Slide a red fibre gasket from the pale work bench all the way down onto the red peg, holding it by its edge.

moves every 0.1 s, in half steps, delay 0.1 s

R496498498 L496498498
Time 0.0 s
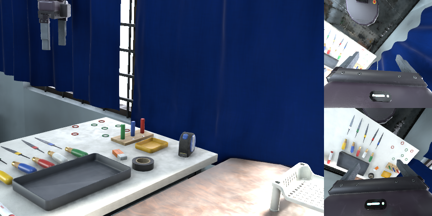C515 R424539548500600500512500599110e361462504 L394516639500600500512500599110e326452675

R496502498 L496502498
R497512499e504514502 L497512499e505512497
R497524499e502528503 L497524499e504524495
R499534498e502538503 L499534498e504534495
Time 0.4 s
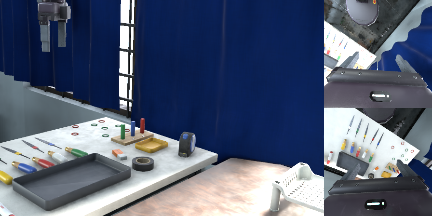C515 R424541548500600500512500599110e362463504 L394518639500600500512500599110e326453675

R499544498e504544500 L499542498e507540500
R496550498e506546499 L496548498e507544505
R496544498e504544500 L496544498e506542503
R497538499e501542502 L496538498e504538500
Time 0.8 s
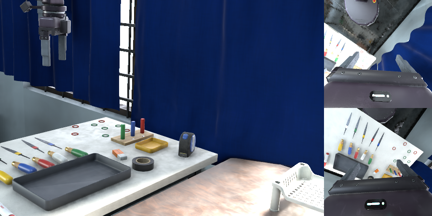C515 R424552548500600500512500599110e362472504 L394528639500600500512500599110e327462676

R497536499e502540503 L496536498e505538497
R496538498e502542503 L497538499e505538497
R498540497e502542503 L497540499e505540497
R499540498e502542503 L499538498e505540497
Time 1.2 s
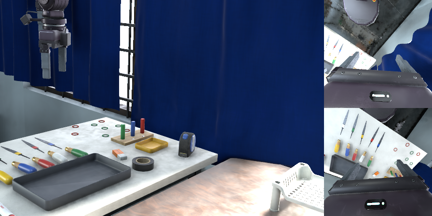C515 R424559548500600500512500599110e362481504 L394536639500600500512500599110e327471676

R497538499e502542503 L498538497e505538497
R497536499e502542503 L496538498e502538496
R497538499e502542503 L497538499e503540498
R497540499e503542501 L497538499e504540500
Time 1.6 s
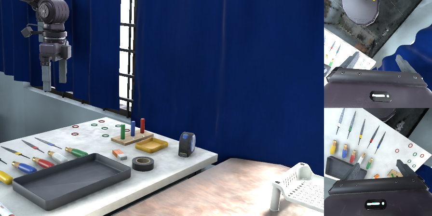C515 R424568548500600500512500599110e362490504 L394545639500600500512500599110e327480676

R496540498e503542501 L497538499e504538500
R498536497e501540502 L496536498e502538496
R499530498e499538505 L498530497e502536492
R497522499e498532508 L499522498e500528488
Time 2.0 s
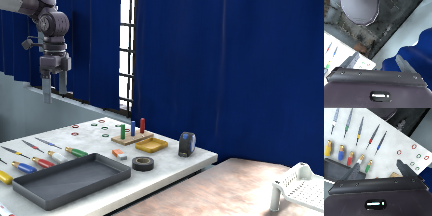C515 R424578548500600500512500599110e362499504 L394555639500600500512500599110e327489676

R496510498 L497510499e502514492
R496502498
hold
hold
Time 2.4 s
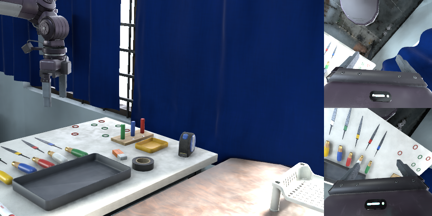C515 R424580548500600500512500599110e361503505 L394557639500600500512500599110e326493675

hold
R500502504501498497460
R503506512503494494460
R507512524505486488460
R511516535503480482500
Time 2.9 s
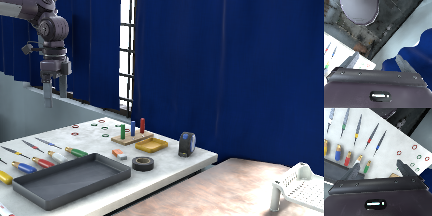C515 R424581549502600500511500599110e362504504 L394557639500600500512500599110e326493675

R513518546506478478460
R514520552507476475460
R515524554508474474465
R515526554508472474500e509512495
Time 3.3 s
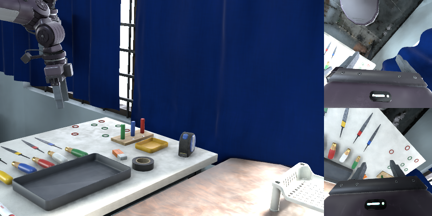C515 R428585560517598506492495600063e363506502 L394557639500600500512500599110e326493675

R515530549507472475500e510512497
R513536546507474475500e513518495
R512542541508474474500e516522491
R510546533507472473500
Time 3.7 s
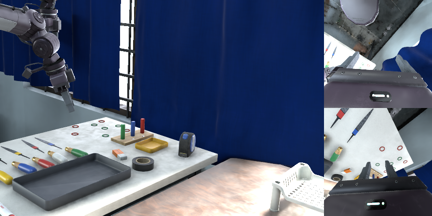C515 R431592571533593516471494595042e365509501 L394557639500600500512500599110e326493675

R507550524507472473500
R506552515507476475500
R504546507505480481500
R501536502504482484500
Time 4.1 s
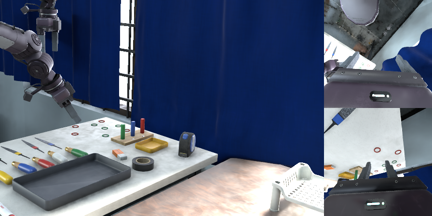C515 R434603578546584529451497587042e369515497 L394557639500600500512500599110e326493675

R500524500505488488500e504516486
R497514499503494494500
R499504498501496497500
hold
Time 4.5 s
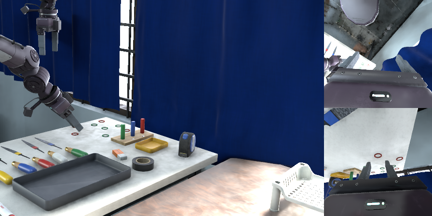C515 R434610578550579535443500582042e370519494 L394557639500600500512500599110e326493675

hold
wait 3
R496498498
hold
hold
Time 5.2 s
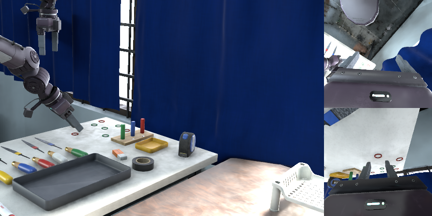C515 R434610578550579536442500582042e370519494 L394557639500600500512500599110e326493675

R497498499
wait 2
R497504499
R496508500
R496510500
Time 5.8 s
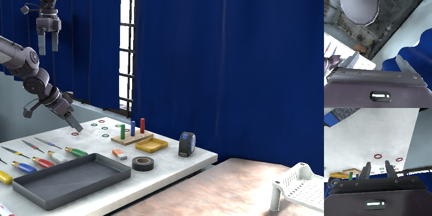C515 R434610578550579536442500582042e370519494 L394557639500600500512500599110e326493675

R497510499
R497510499
R497508499
R497506499
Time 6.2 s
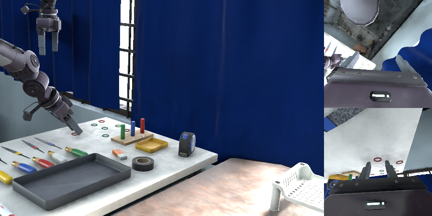C515 R434613578550579536442500582042e371521494 L394557639500600500512500599110e326493675

R499506498
R499506498
R499506498
R499508498
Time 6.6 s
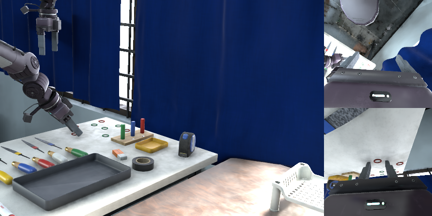C515 R434614578550579536442500582042e371521494 L394557639500600500512500599110e326493675

R499500498500500500500
hold
hold
hold
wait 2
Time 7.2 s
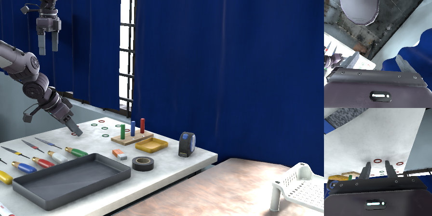C515 R434614578550579536442500582042e371521494 L394557639500600500512500599110e326493675

R499500498500500500478
hold
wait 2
R498500501
hold
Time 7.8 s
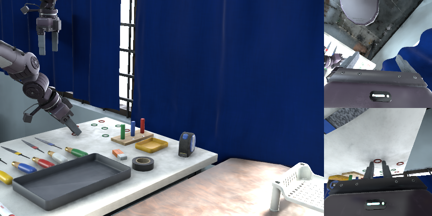C515 R434614578550579536442500582023e371521494 L394557639500600500512500599110e326493675

hold
hold
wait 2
R499498498500500500500
hold
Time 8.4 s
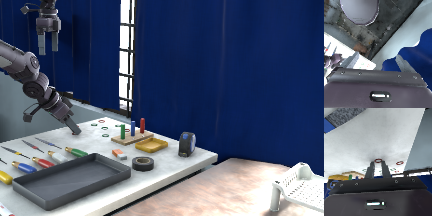C515 R434613578551579536442500582020e371521494 L394557639500600500512500599110e327493675

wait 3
R497498499500500500516
hold
R498496501
R500496504
R502496508
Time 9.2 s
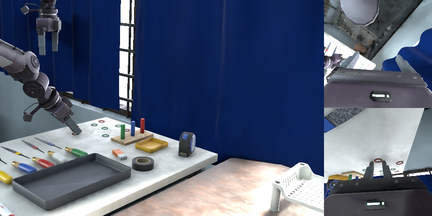C515 R434613578550579536442500582031e371521494 L394557639500600500512500599110e326493675

R501498506
hold
R497500499
R498502497
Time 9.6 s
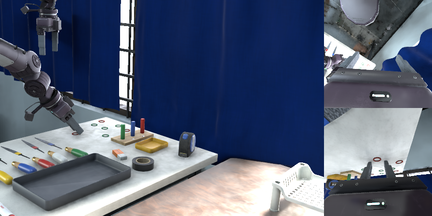C515 R435613580550579536442500582036e372521495 L394557639500600500512500599110e326493675

hold
R499502498
R497504499
hold
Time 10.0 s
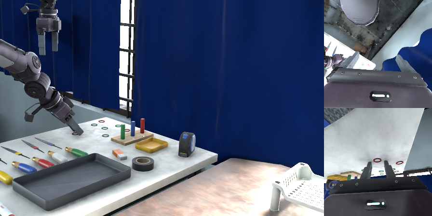C515 R435614579550579536442500582036e372522495 L394557639500600500512500599110e326493675

R497502499
hold
hold
R497502499500500500485
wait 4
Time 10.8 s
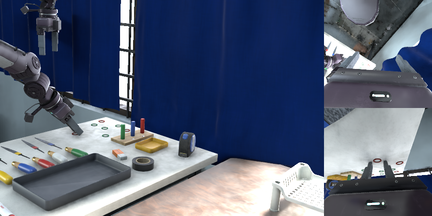C515 R435614580551578536442500582032e372522495 L394557639500600500512500599110e326493675

R499502498500500500497
hold
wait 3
R496496498500500500515
R492490493
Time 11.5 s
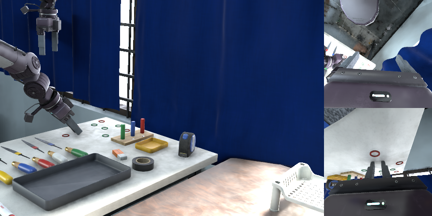C515 R434614580551578536442500582019e372522495 L394557639500600500512500599110e327493675

R482486485
R474490478
R470496476e485492478
R475502477e487494482
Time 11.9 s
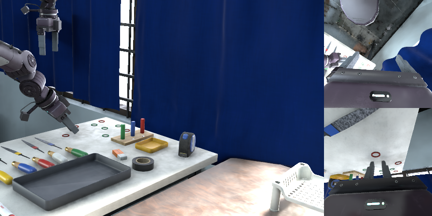C515 R431612577551578536442500582029e370521491 L394557639500600500512500599110e326493675

R483504487
R492506493
R496506498
R497506499
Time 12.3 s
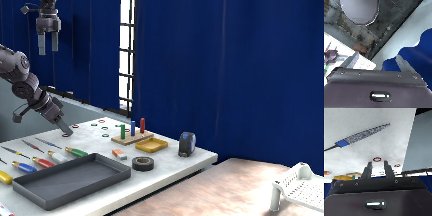C515 R427613574551578536442500582034e368520489 L394557639500600500512500599110e326493675

hold
R499502498
hold
hold
R499502498500500500497
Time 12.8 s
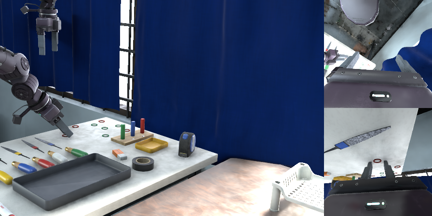C515 R427614574551578536442500582034e368521489 L394557639500600500512500599110e326493675

hold
hold
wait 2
R499502498500500500497
hold
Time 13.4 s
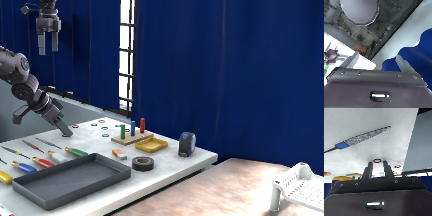C515 R427614574551578536442500582028e368521488 L394557639500600500512500599110e327493675

R497502499500500500497
hold
R497502499498500501497
hold
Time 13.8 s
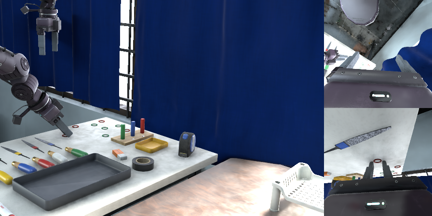C515 R427614574551578536442500582023e368521488 L394557639500600500512500599110e327493675

R497502499500500500497
hold
R499502498500500500497
hold
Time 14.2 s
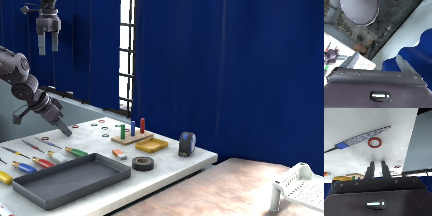C515 R427614574551578536442500582018e368521488 L394557639500600500512500599110e327493675

R499502498500500500497
hold
R501502497500500500497
hold
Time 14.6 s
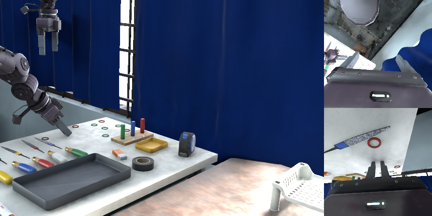C515 R427614574551578536442500581015e368521488 L394557639500600500512500599110e327493675

R499498498500500500497
hold
R498498501500500500497
hold
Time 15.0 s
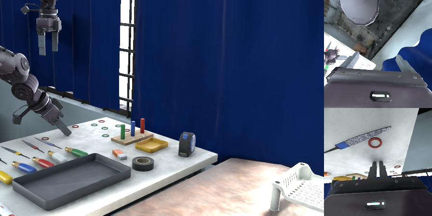C515 R427614573551578536442500582001e368521488 L394557639500600500512500599110e327493675

hold
R496496498498498501535
R495492496496496505500
R493486495490494510500
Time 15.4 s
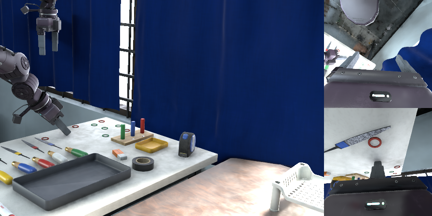C515 R427613574549579536441500581000e368521488 L394557639500600500512500599110e326493675

R487482494485490513500
R481478490482486517500
R475480484479486519500
R470486480477486520500
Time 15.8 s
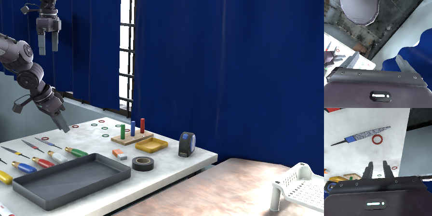C515 R424610572537588530434502575035e366516491 L394557639500600500512500599110e326493675

R466492478478484522500e495474528
R466498478478484522500e497478532
R466504478478486522500e501484534
R467512480480486521500
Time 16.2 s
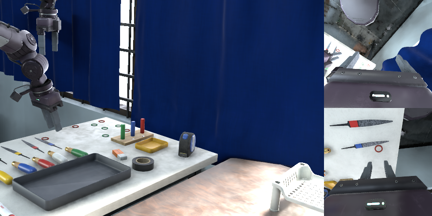C515 R417609567519597517425503567035e365510497 L394557639500600500512500599110e327493675

R473516481480486518500
R483518487482488517500
R491518492485490513500
R493514495491492508500
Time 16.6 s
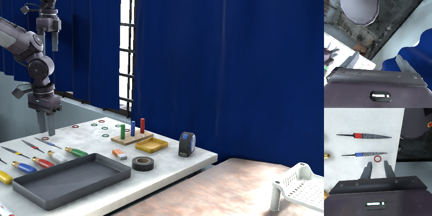C515 R412612564504600504419501559035e367509505 L394557639500600500512500599110e326493675

R495508496496496505500
R496506498
R499506498498500501500
R499506498
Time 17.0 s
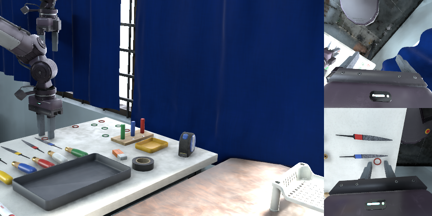C515 R412614564500600501417500556035e369510509 L394557639500600500512500599110e326493675

R499504498
R497504499
hold
R497502499
hold
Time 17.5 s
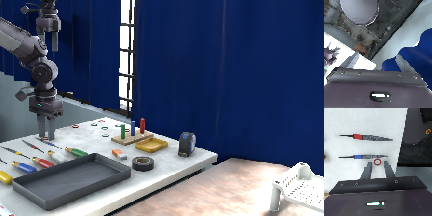C515 R412615564500600500417500556035e369511510 L394557639500600500512500599110e326493675

hold
R497502499500500500497
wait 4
R497502499500500500497
hold
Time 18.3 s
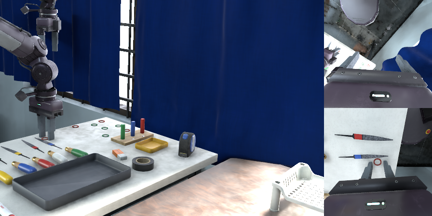C515 R412615564500600500417500556032e369511510 L394557639500600500512500599110e327493675

R499502498502500499497
hold
R498502497500500500497
hold
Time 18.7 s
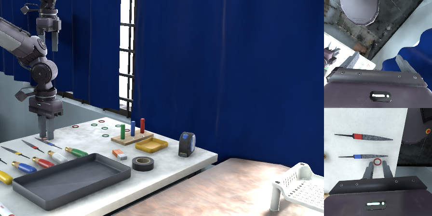C515 R412615564501600500417500556026e369511509 L394557639500600500512500599110e326493675

R498502497500500500497
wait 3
R497502499
hold
hold
R499498503505500497500
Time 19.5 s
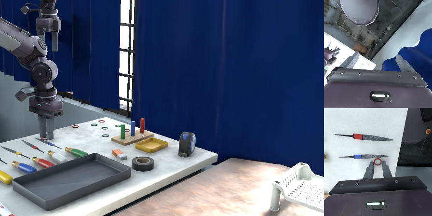C515 R412615564500600500417500556023e369511510 L394557639500600500512500599110e327493675

R503494505510500494500
R504494507518500487500
R504494507525500483500e487506441
R503494505528500481500e482510432
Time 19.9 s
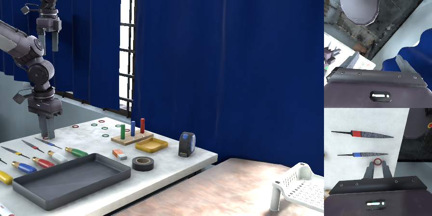C515 R413615565507599510417500556023e368511504 L394557639500600500512500599110e326493675

R502494503532500479500
R500496504532500479500
R500496500530500480500
R499498498528500481500
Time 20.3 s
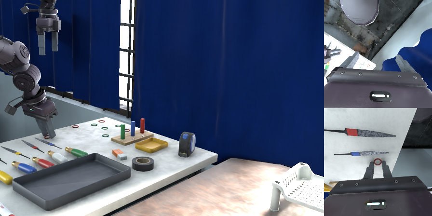C515 R414614566522592533417500556023e364515488 L394557639500600500512500599110e326493675

R496498498525502483500
R497498499520500486500e484542449
R497500499513500490500
hold
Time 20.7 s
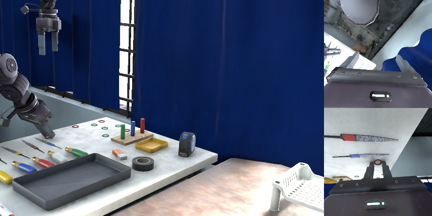C515 R414614566532582548417500556023e359523474 L394557639500600500512500599110e326493675

R497502499502500499500
hold
hold
R500490500
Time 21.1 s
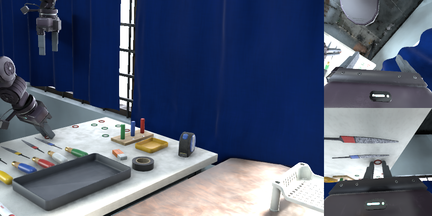C515 R413614566534581549417500556023e358525472 L394557639500600500512500599110e327493675

R500476500
R500452500500502500500
R503434501500504500500
R521424504500504500500
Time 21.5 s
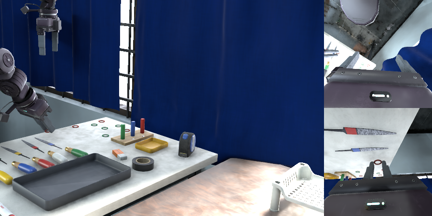C515 R414607566534581548418500557023e356523472 L394557639500600500512500599110e327493675

R543424510500504500500
R565446516498504501500e520476539
R584468521500504500500e536484551
R591486521500506500500e545498555
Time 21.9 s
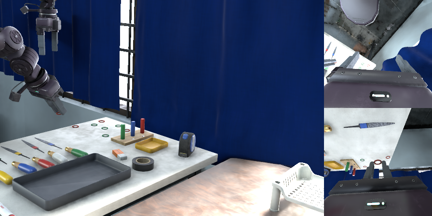C515 R425593569535581547420500560023e356518476 L394557639500600500512500599110e327493675

R593496520500506500500e549506557
R593500520e548512560
R593500520501504497500e547516561
R593500520501506497500e545520566
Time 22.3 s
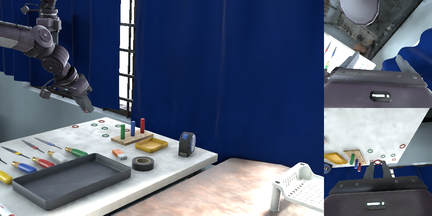C515 R447592573536581546422499563023e366518488 L394557639500600500512500599110e326493675

R591500521500506500500e544524572
R591500521500506500500e542528577
R593500520499506498500
R592502519499506498500
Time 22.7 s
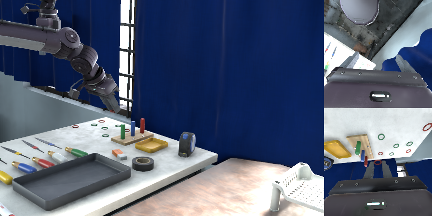C515 R468592578538581544425499566023e376523504 L394557639500600500512500599110e326493675

R586504517
R574506513501504497500
R557506511501504497500
R534508506
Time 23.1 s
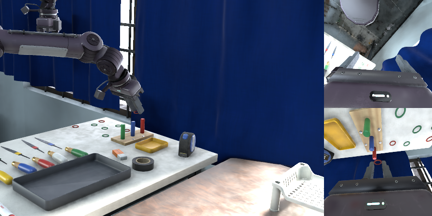C515 R486594582539581543427499568023e382534525 L394557639500600500512500599110e326493675

R515508503
R503504498
hold
R495500496500502500500
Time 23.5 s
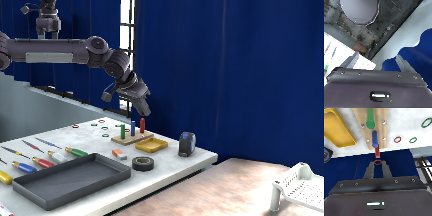C515 R490595583540581543427500568023e383542535 L394557639500600500512500599110e326493675

hold
hold
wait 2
R494498497
R491496496
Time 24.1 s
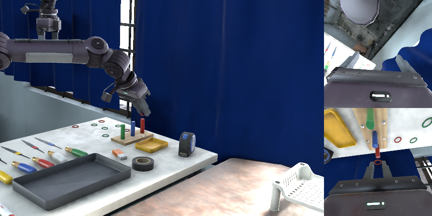C515 R490596583540581542428500569023e383542535 L394557639500600500512500599110e326493675

hold
hold
R495500499
hold
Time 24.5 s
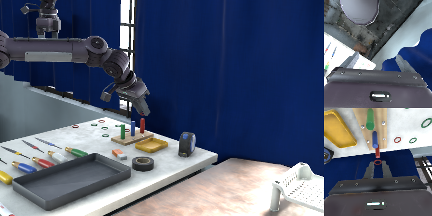C515 R490595583540581542428500569023e383541533 L394557639500600500512500599110e326493675

hold
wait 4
R494502497
R494506497
R494508497
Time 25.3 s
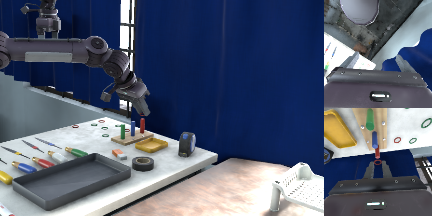C515 R490596583540581542428500569023e383541533 L394557639500600500512500599110e326493675

R494510497
R496508498
R496506498
R495506499
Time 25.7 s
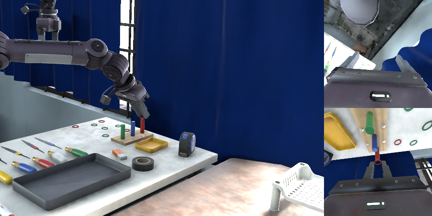C515 R489598583540581542428500569023e384541533 L394557639500600500512500599110e326493675

R495506496
R495506496
R496504498
R495506499
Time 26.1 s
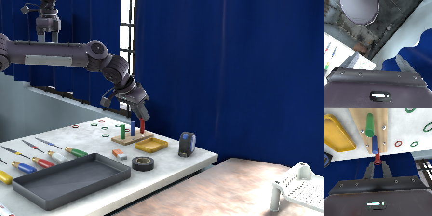C515 R489600583540581542428500569023e384542533 L394557639500600500512500599110e326493675

R495506499
hold
R496500498
hold
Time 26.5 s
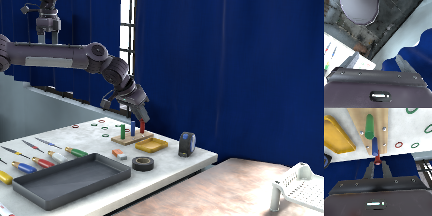C515 R489601583540581542428500569023e384543533 L394557639500600500512500599110e326493675

hold
R494504497
R494510497
R495518499
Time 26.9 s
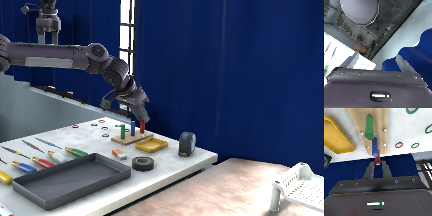C515 R489602583540581542428500569023e384543532 L394557639500600500512500599110e326493675

R495522499
R495524499
R496526498
R496524498
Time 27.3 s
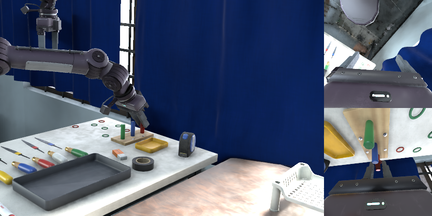C515 R489607583540581542428500569023e384545532 L394557639500600500512500599110e326493675

R495518499
R494512497
R495506496
R496502498
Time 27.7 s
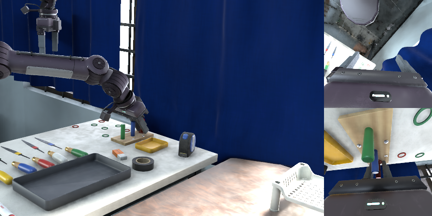C515 R489611583540581542427500569023e385548532 L394557639500600500512500599110e326493675

hold
hold
R495502499500500500508
hold
hold
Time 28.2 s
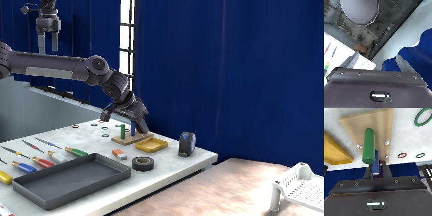C515 R489611583540581542428500569023e385548532 L394557639500600500512500599110e326493675

hold
hold
hold
R496492498
R496478498e500488500
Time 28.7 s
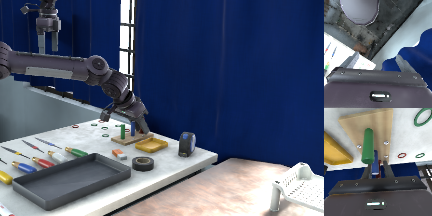C515 R489611583540581542428500569031e385548532 L394557639500600500512500599110e326493675

R496448498
R494416497
R495400499500500500540
R495404499500500500540
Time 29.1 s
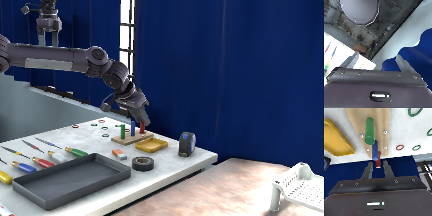C515 R489601583540581542428500569031e384542532 L394557639500600500512500599110e326493675

R495424499500500500540
R495450499500500500540
R495474496500500500540
R495490496502500499540
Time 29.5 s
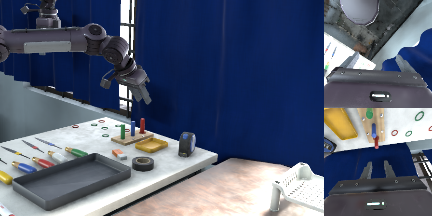C515 R489584583540581542428500569043e382536535 L394557639500600500512500599110e326493675

R496496498502500499540
R495498499500500500539
hold
hold
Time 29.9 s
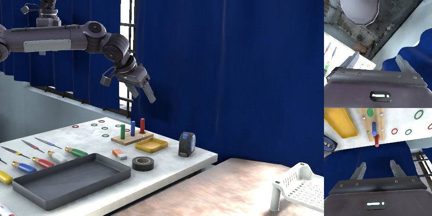C515 R489583583540581542428500569080e382536536 L394557639500600500512500599110e326493675

hold
hold
hold
hold
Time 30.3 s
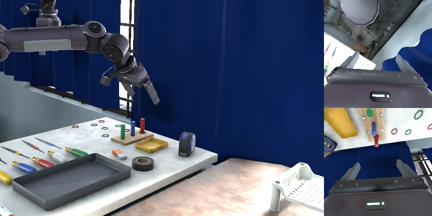C515 R489583583540581542428500569110e382536536 L394557639500600500512500599110e326493675

hold
hold
hold
hold
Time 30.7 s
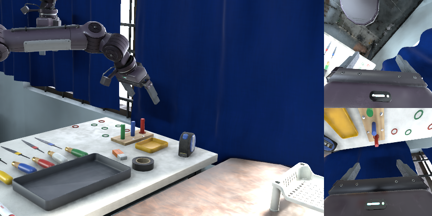C515 R489583583540581542428500569110e382536536 L394557639500600500512500599110e326493675

hold
hold
hold
hold
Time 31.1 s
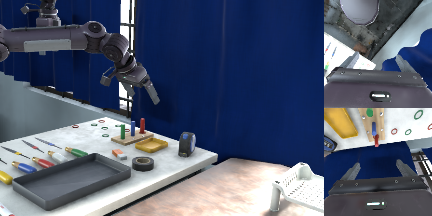C515 R489583583540581542428500569110e382536536 L394557639500600500512500599110e326493675

done
